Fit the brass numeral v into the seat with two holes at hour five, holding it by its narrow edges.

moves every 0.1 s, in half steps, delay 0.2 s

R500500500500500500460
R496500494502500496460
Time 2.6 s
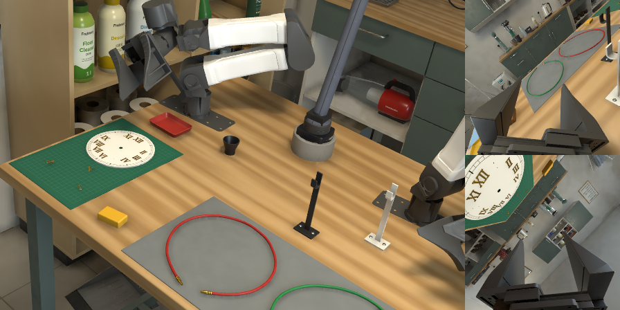C532 R469662559458513410569440459075 L606661460409517462483568571075

R493500483507502490460
R490502475517504484471
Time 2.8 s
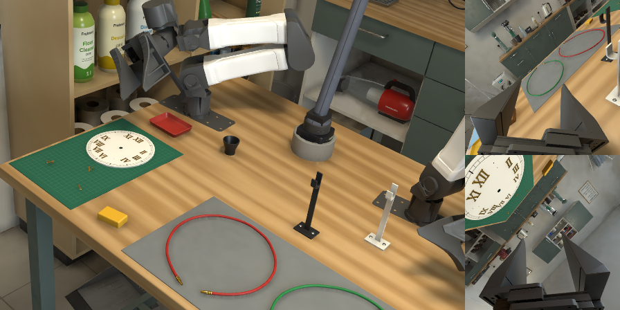C532 R469662559458513410569440459058 L606661460409517462483568571075

R488504474526504479500
R489506472537504476500
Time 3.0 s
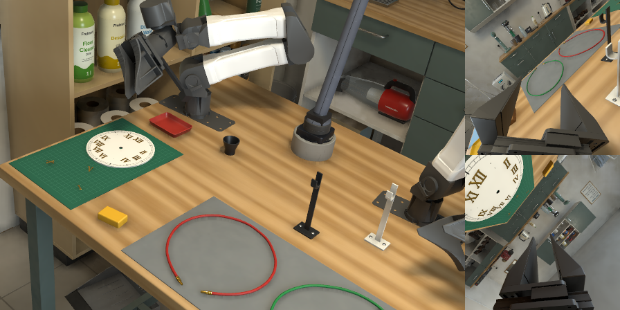C532 R469662557457517411566439457019 L606661460409517462483568571075

R490508475544504475500
R491510478549504473500
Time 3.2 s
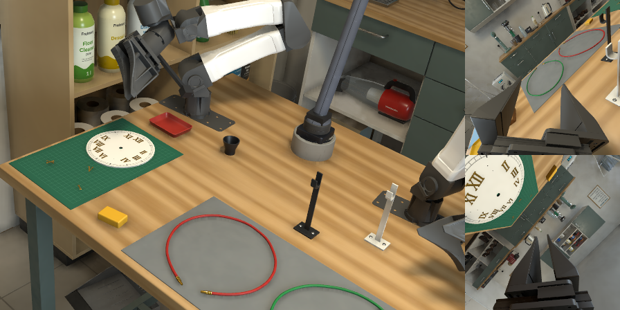C532 R468662554458528414561438450018 L606661460409517462483568571075

R492512480549504473500
R493510479551506474500
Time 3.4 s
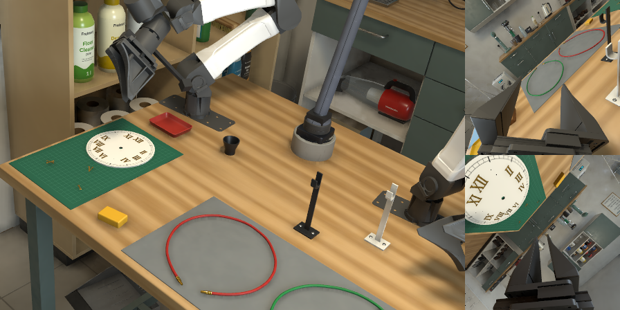C532 R467663552460545420554441440018 L606661460409517462483568571075

R493510479550506476500
R491510478548508475500
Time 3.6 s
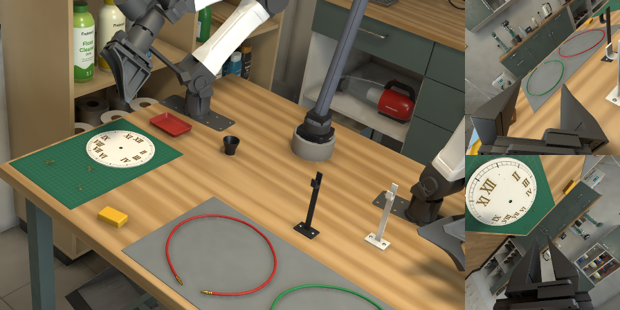C532 R466664551463561430549448430018 L606661460409517462483568571075

R491510478549508473500
R487514467545512473500
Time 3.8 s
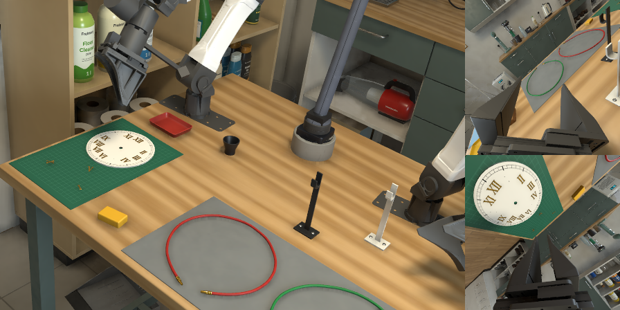C532 R465664549467574442543457421018 L606661460409517462483568571075

R480520454539518475500
R475532443530524475500
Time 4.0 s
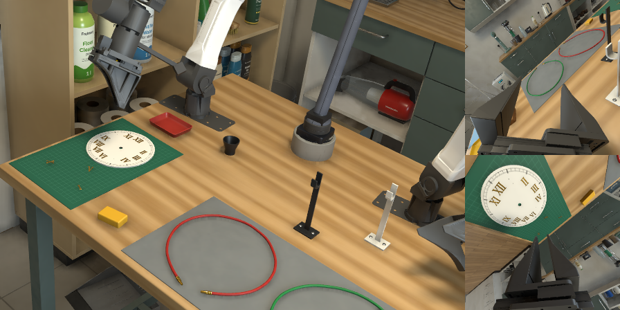C532 R464665547472585455538467414018 L606661460409517462483568571075

R472544435527528473500
R474550440529528474500
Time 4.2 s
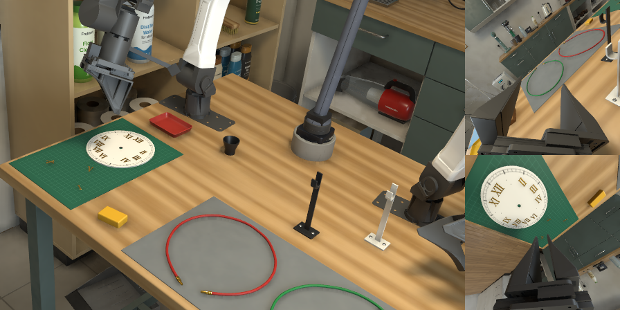C532 R461666542476592468530475408018 L606661460409517462483568571075

R478550451536526473500
R485548463538522474500
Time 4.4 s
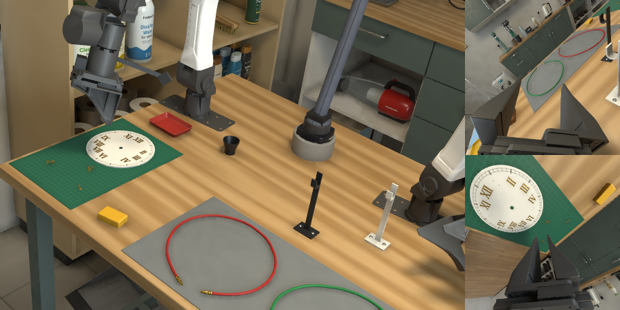C532 R458671535483597480516483403018 L606661460409517462483568571075

R491546473536520478500
R493544483529518483500
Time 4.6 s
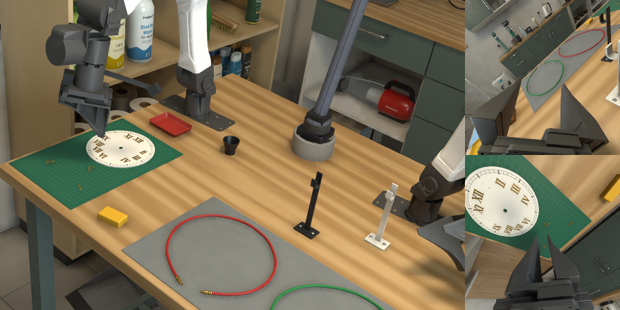C532 R456675532488599490510492401018 L606661460409517462483568571075

R495540488520514487500
R496532491513510493500
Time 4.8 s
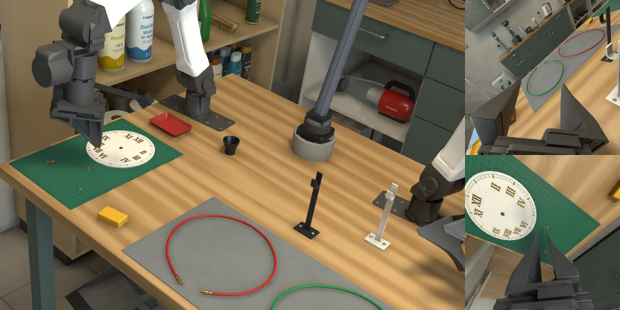C532 R455679529494600502503502400018 L606661460409517462483568571075

R496522494
hold
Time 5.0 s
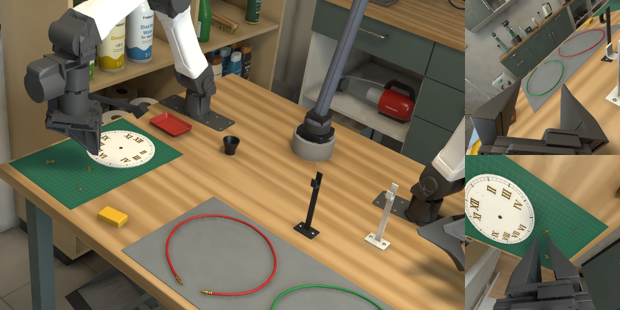C532 R455683528498600508498508400018 L606661460409517462483568571075

R500506500
R500502500
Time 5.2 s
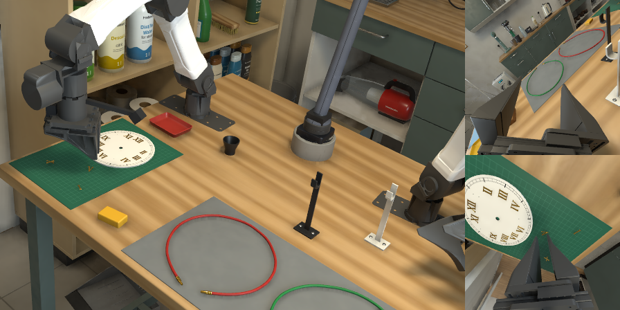C532 R454684527499600509498509400018 L606661460409517462483568571075

hold
hold
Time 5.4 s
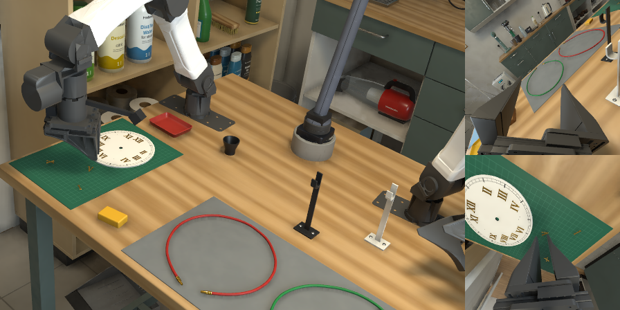C532 R454684527499600509498509400018 L606661460409517462483568571075

R491512500504508500500
R485524499507514499500
R486528497507516499500
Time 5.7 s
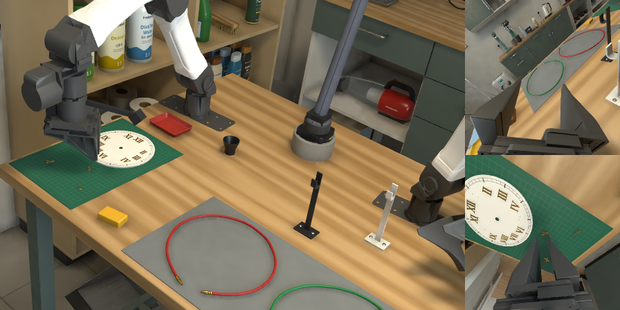C532 R454684527499600509498509400018 L606661460409517462483568571075

R489526499505514498500
R495518502505510498500
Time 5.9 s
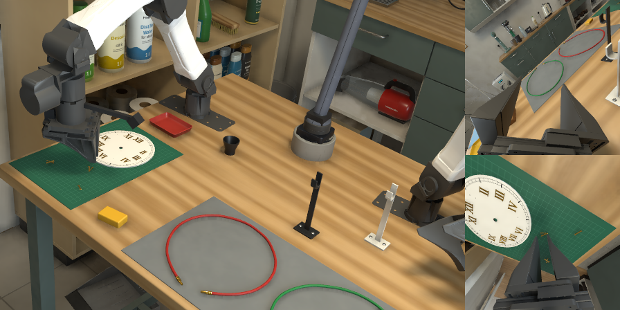C532 R454686527499599511494511401018 L606661460409517462483568571075

R497512501504506500500
R498506499502504501500
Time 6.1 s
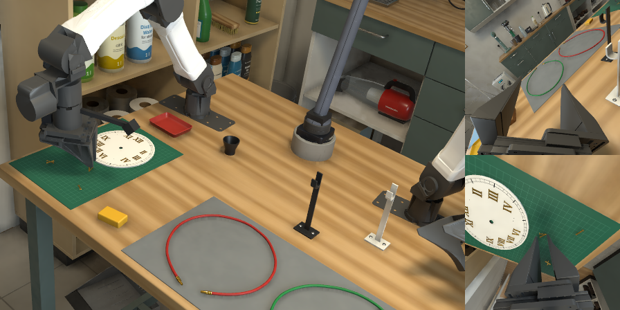C532 R452689527501599514489514402018 L606661460409517462483568571075

hold
hold
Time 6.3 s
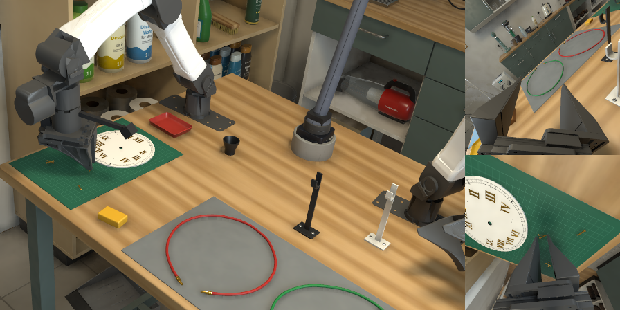C532 R452690527501599515487515402018 L606661460409517462483568571075

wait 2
R497508501
R496512503
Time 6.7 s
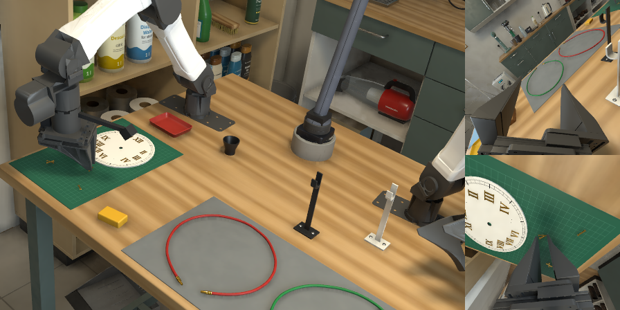C532 R452690527501599515487515402018 L606661460409517462483568571075

R496512503
R497510501
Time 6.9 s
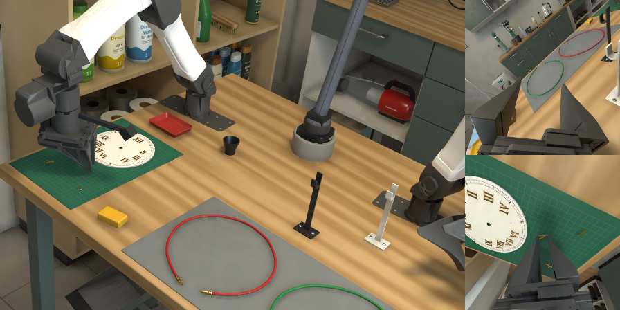C532 R452691527501599515487515402018 L606661460409517462483568571075

hold
R499504502
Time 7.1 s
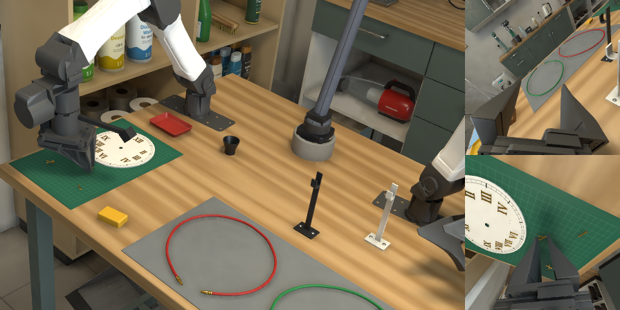C532 R452692527501599515486515402018 L606661460409517462483568571075

hold
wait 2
R500500504
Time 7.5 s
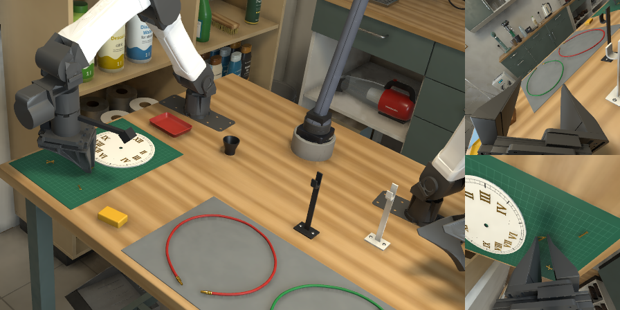C532 R452692527501599515486515402018 L606661460409516462483568571075

R499498506
R500498504
hold
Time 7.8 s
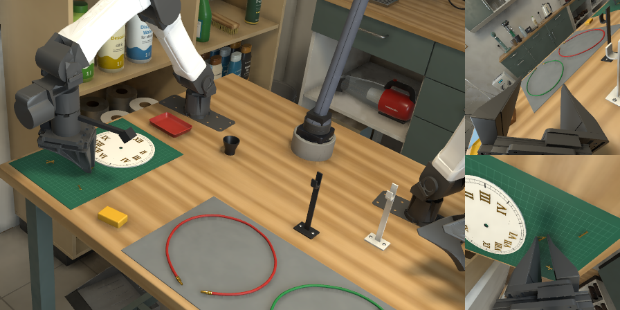C532 R452692527501599514486514402018 L606661460409517462483568571075

R499502502
R497504501
R497504501
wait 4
R499504502500498500497
hold
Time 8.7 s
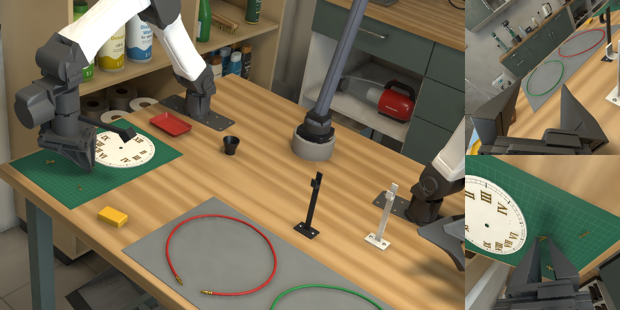C532 R452692527501599515486515402018 L606661460409517462483568571075

R499504502502500501497
hold
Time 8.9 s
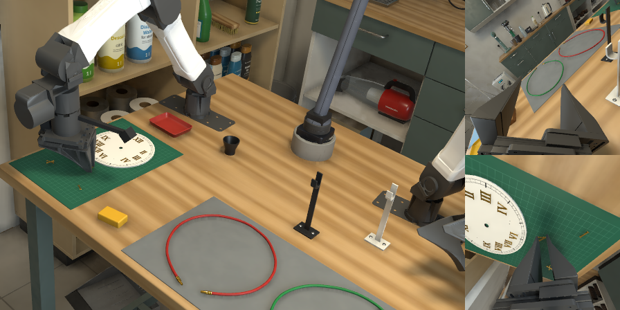C532 R452692527501599514487514402015 L606661460409516462483568571075

R497502501502500501497
hold
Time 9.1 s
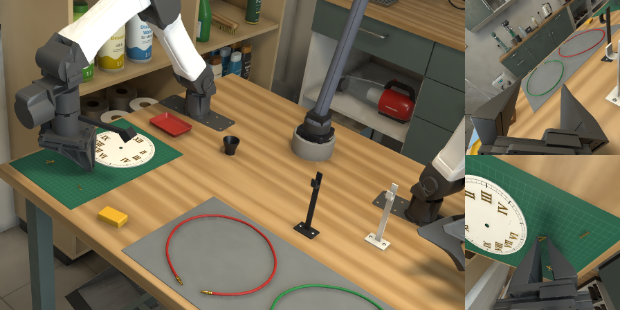C532 R452692527501599514487515402015 L606661460409517462483568571075

hold
R496494503496500503495
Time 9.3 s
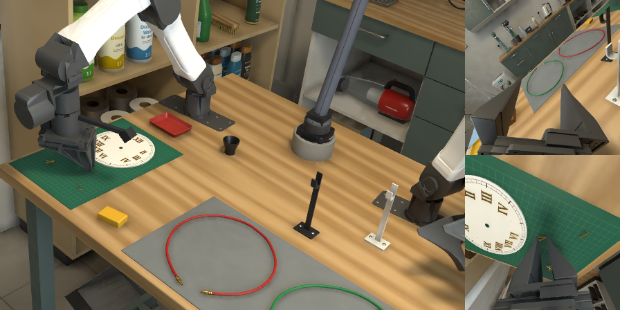C532 R452692527501599515487515402015 L606661460409517462483568571075

R500488504492502503500
R504482506487508504500
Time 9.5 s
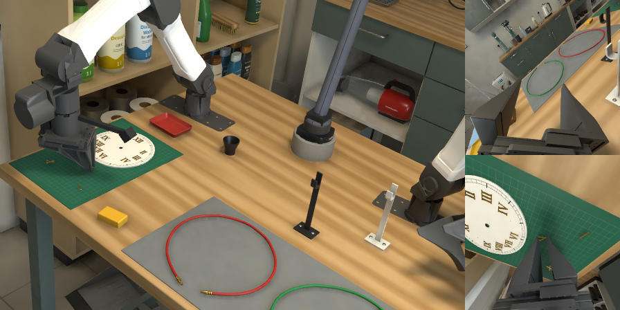C532 R452692528501599515487515402014 L606661460409517462483568571075

R505480507482516504500
R508478511482524504500
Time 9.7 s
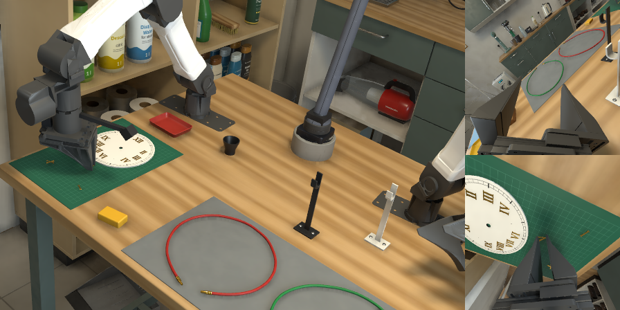C532 R453690528500599511485511402014 L606661460409517462483568571075

R513478513486532502500
R520482519491538500500
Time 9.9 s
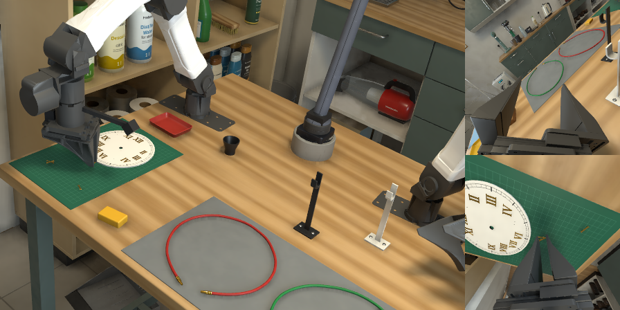C532 R453689529499600506480506402014 L606661460409517462483568571075

R525484521496542500500
R528492525497542501500
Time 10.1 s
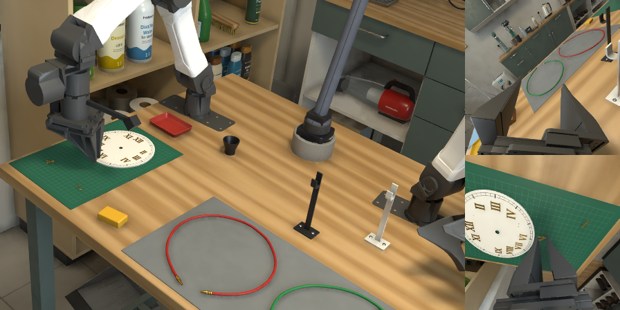C532 R455687530499600502469502405014 L606661460409517462483568571075

R530498526498542499500
R527506522498536499500
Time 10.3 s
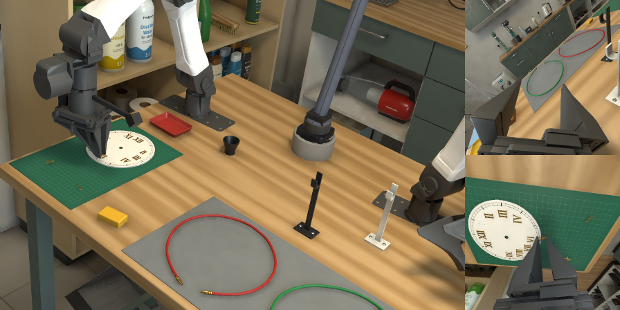C532 R458686533499600502453501411014 L606661460409517462483568571075

R520512519500532500500
R514516512500524500500
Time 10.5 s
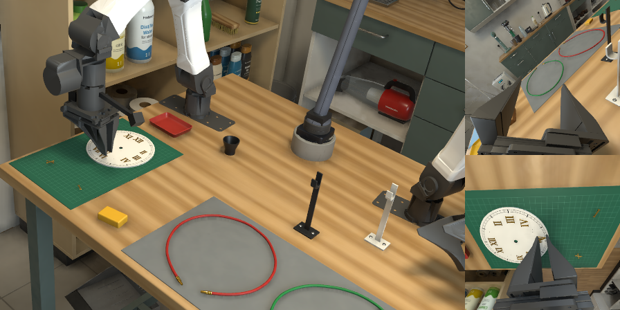C532 R460686535499600502445501417014 L606661460409517462483568571075

R510516507500518500500
R504514504
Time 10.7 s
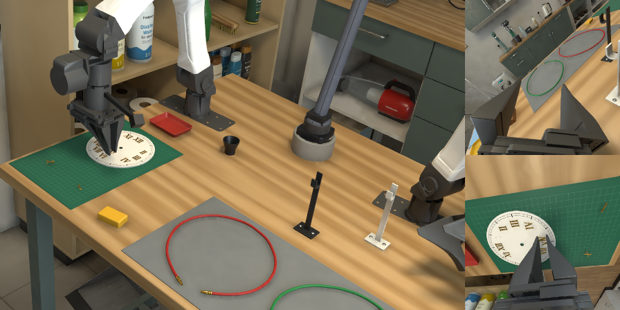C532 R462687537499600502437501422014 L606661460409517462483568571075

R502512501
hold
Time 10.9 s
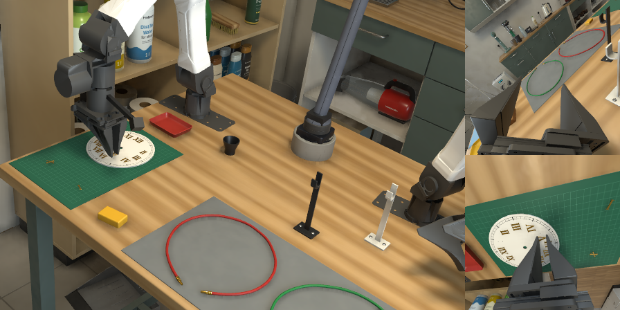C532 R463689537499600502433501426014 L606661460409517462483568571075

hold
hold
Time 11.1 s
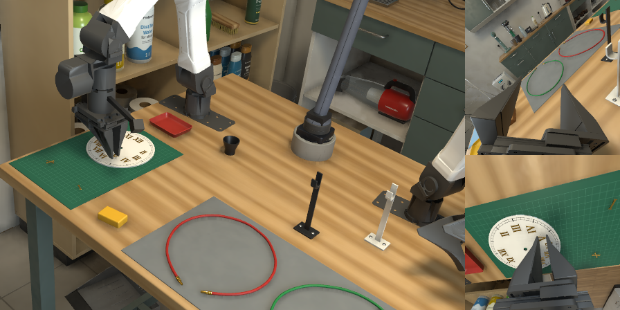C532 R463690537499600502433501426014 L606661460409517462483568571075

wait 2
R497504501
R497506501
R497506501
hold
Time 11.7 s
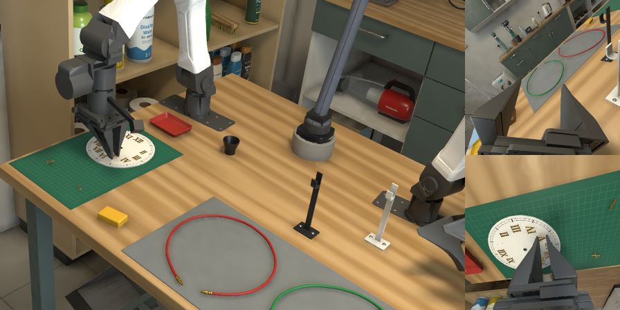C532 R463690537499600502433501426014 L606661460409517462483568571075

R498502499
R498502499
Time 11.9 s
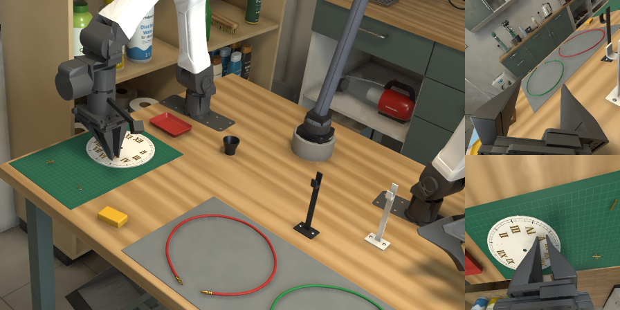C532 R463690537499600502433501426014 L606661460409517462483568571075

hold
hold
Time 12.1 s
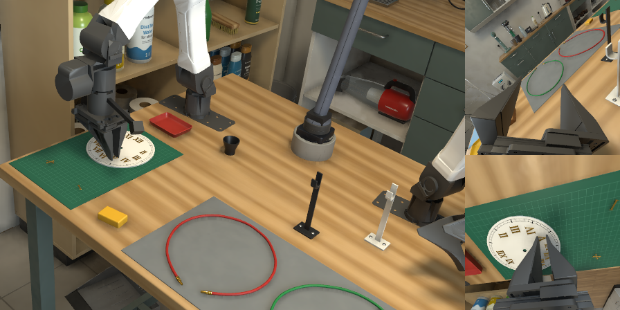C532 R463690537499600502433501426014 L606661460409517462483568571075

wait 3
R497502501
R496502500
R497504501
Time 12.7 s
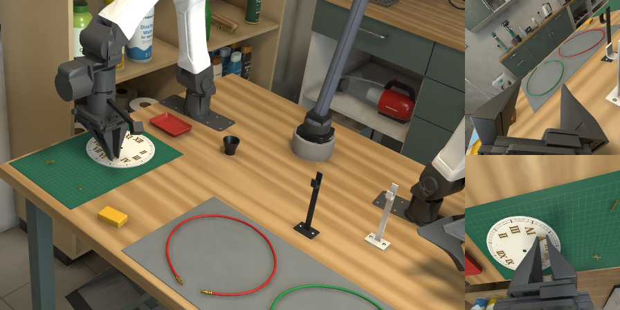C532 R463691537499600502433501426014 L606661460409517462483568571075

R498504499
R498504499
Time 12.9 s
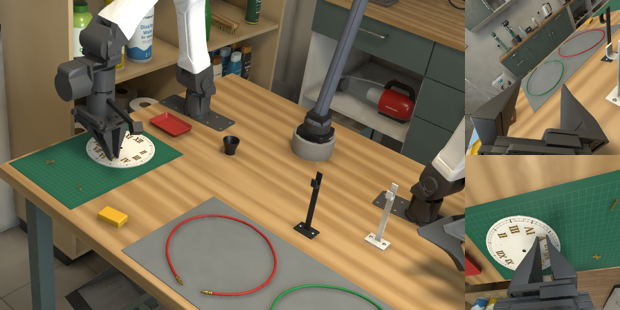C532 R462691537499600502433501426014 L606661460409517462483568571075

hold
hold
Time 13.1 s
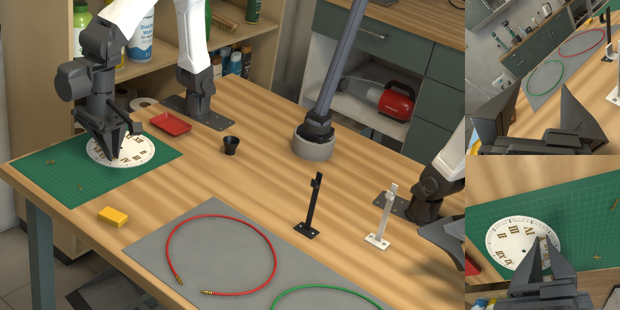C532 R462691537499600502433501426014 L606661460409517462483568571075

hold
hold
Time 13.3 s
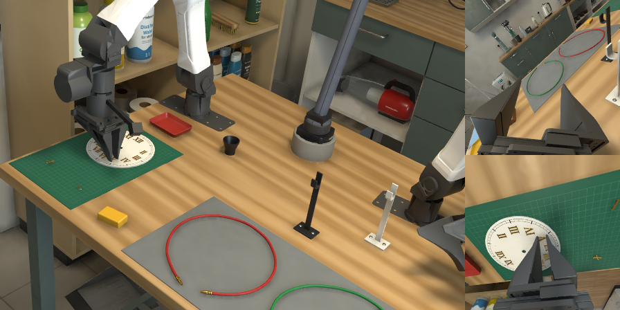C532 R462691537500600502433501426014 L606661460409517462483568571075

R498504499
R498508499
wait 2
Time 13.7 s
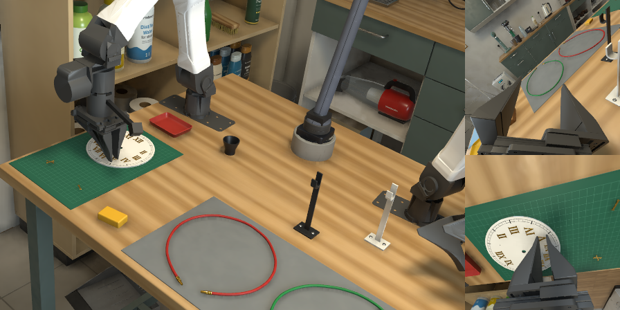C532 R462691537500600502433501426014 L606661460409517462483568571075

hold
hold
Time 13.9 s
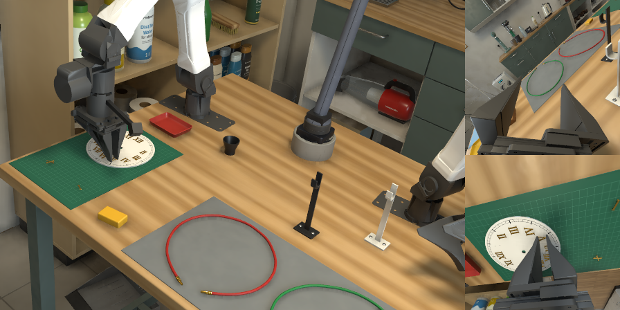C532 R462691537500600502433501426014 L606661460409516462483569571075

hold
R497506501499498502510
R497506501499498502504
R496504500
R493500496
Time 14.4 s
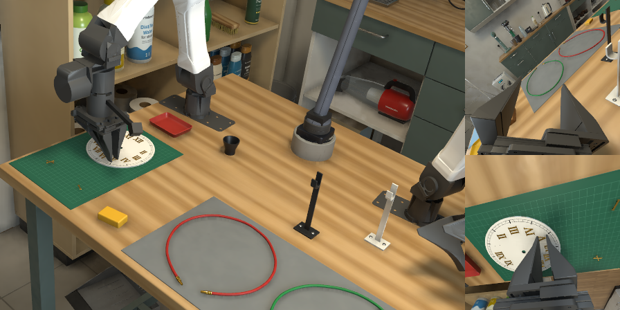C532 R462691537500600501433501426014 L606661460409516462483569571075

R495496497
R494494499
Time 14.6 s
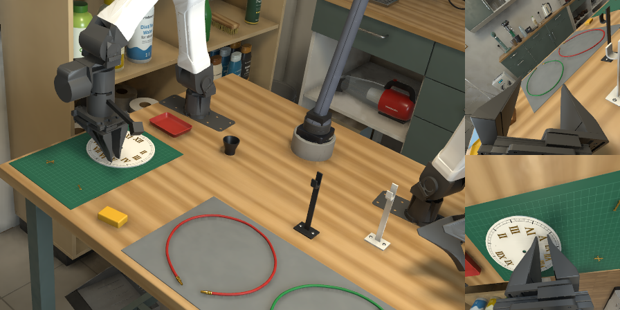C532 R463691538500600501433501425018 L606661460409516462483569571075

R496494500
hold
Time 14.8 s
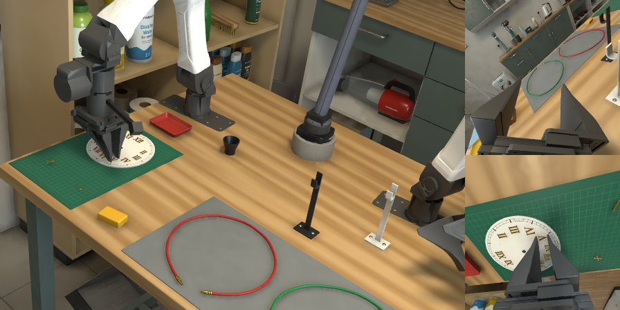C532 R462691537500600501433501425018 L606661460409517462483569571075

hold
hold
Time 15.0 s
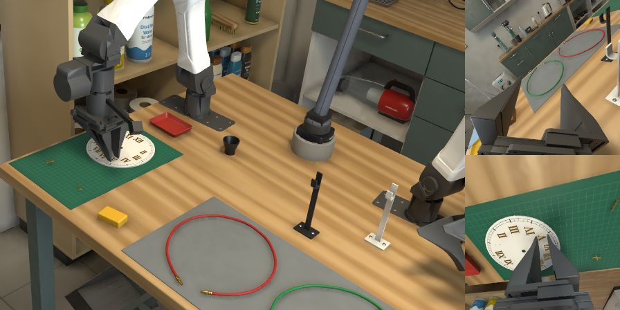C532 R462691537500600501433501425018 L606661460409517462483569571075

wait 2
R499486502498502504532
R498470504495502506500
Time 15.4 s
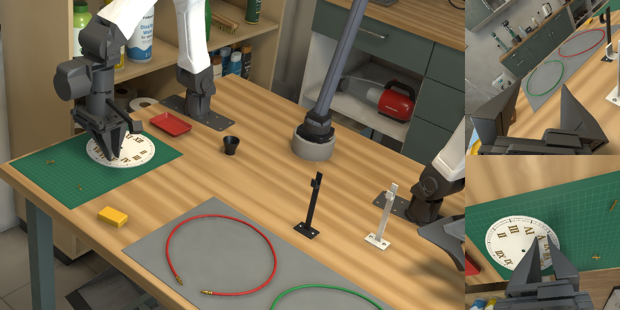C532 R462691537500600501433501425018 L606661460409517462483569571075

R500458509487500512500
R505452512481500515500
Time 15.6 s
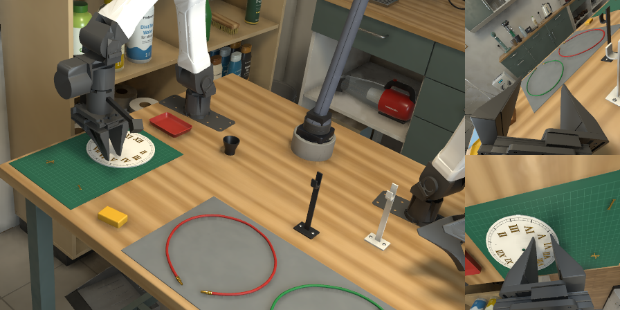C532 R462689537499600500433499426040 L606661460409517462483569571075

R511448519475500519500
R516446521472500520500
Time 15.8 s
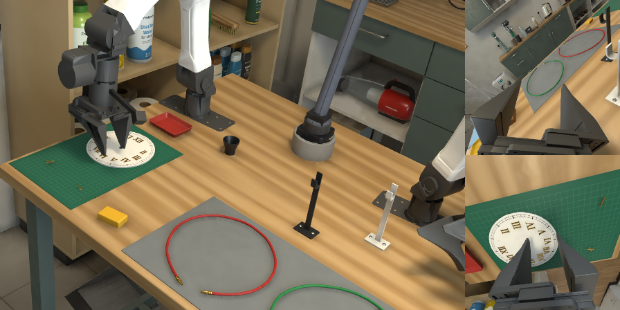C532 R462685538495600495434493426050 L606661460409517462483569571075

R517454524473500518500
R515460523477500515500
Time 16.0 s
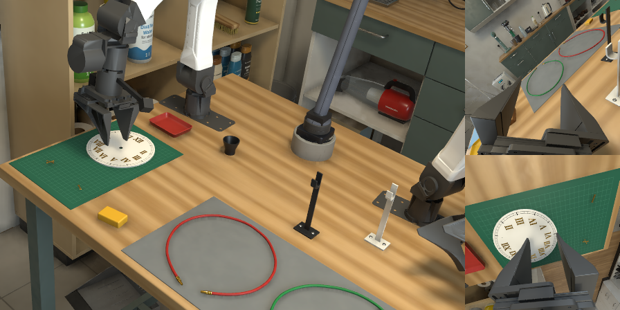C532 R464680540489598487434482427050 L606661460409517462483569571075

R513470520482500513500
R511478514488500510500
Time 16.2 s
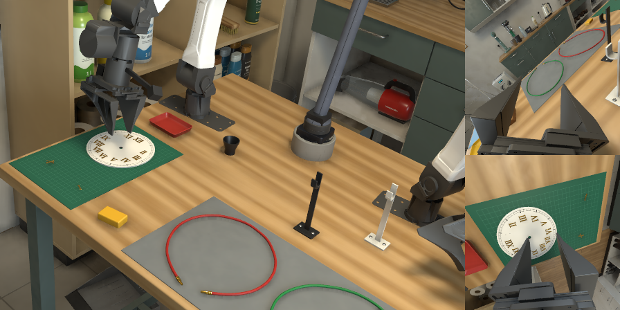C532 R465676542483596479435473429050 L606661460409517462483569571075

hold
R501494503496500503500
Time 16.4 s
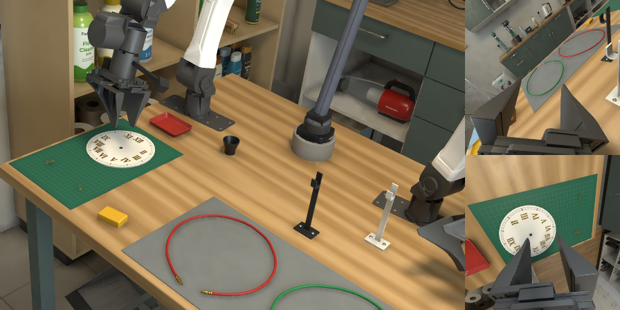C532 R467674544479594474436467430050 L606661460409517462483569571075

R500498500
hold
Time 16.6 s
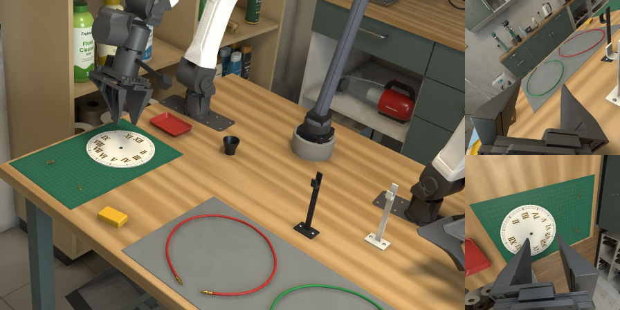C532 R467673545478593472437465431050 L606661460409517462483569571075

hold
hold
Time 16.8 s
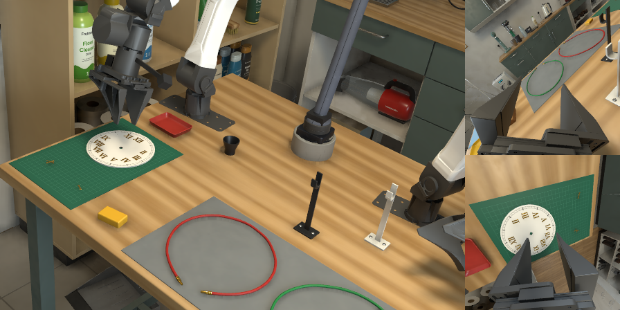C532 R467673545478593472437464431050 L606661460409517462483569571075

hold
hold
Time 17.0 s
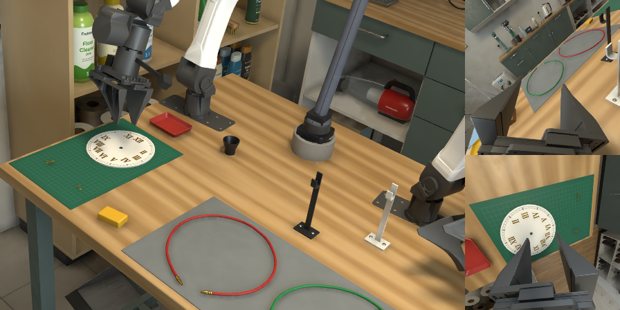C532 R467673545478593472437464431050 L606661460409517462483569571075

hold
hold
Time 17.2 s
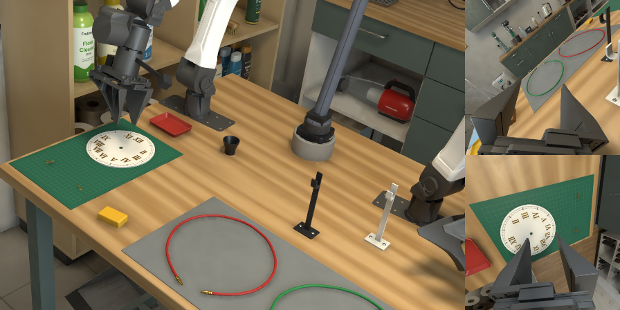C532 R467673545478593472437464431050 L606661460409517462483569571075

hold
hold
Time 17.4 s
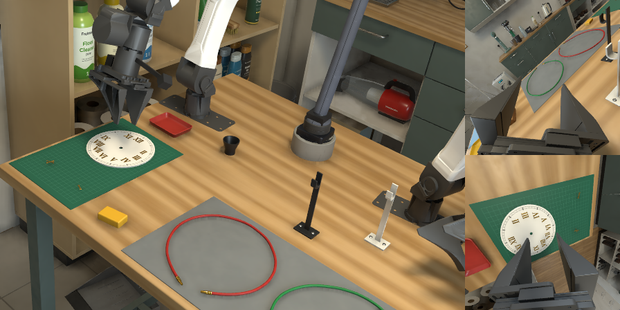C532 R467673545478593472437464431050 L606661460409517462483569571075

done
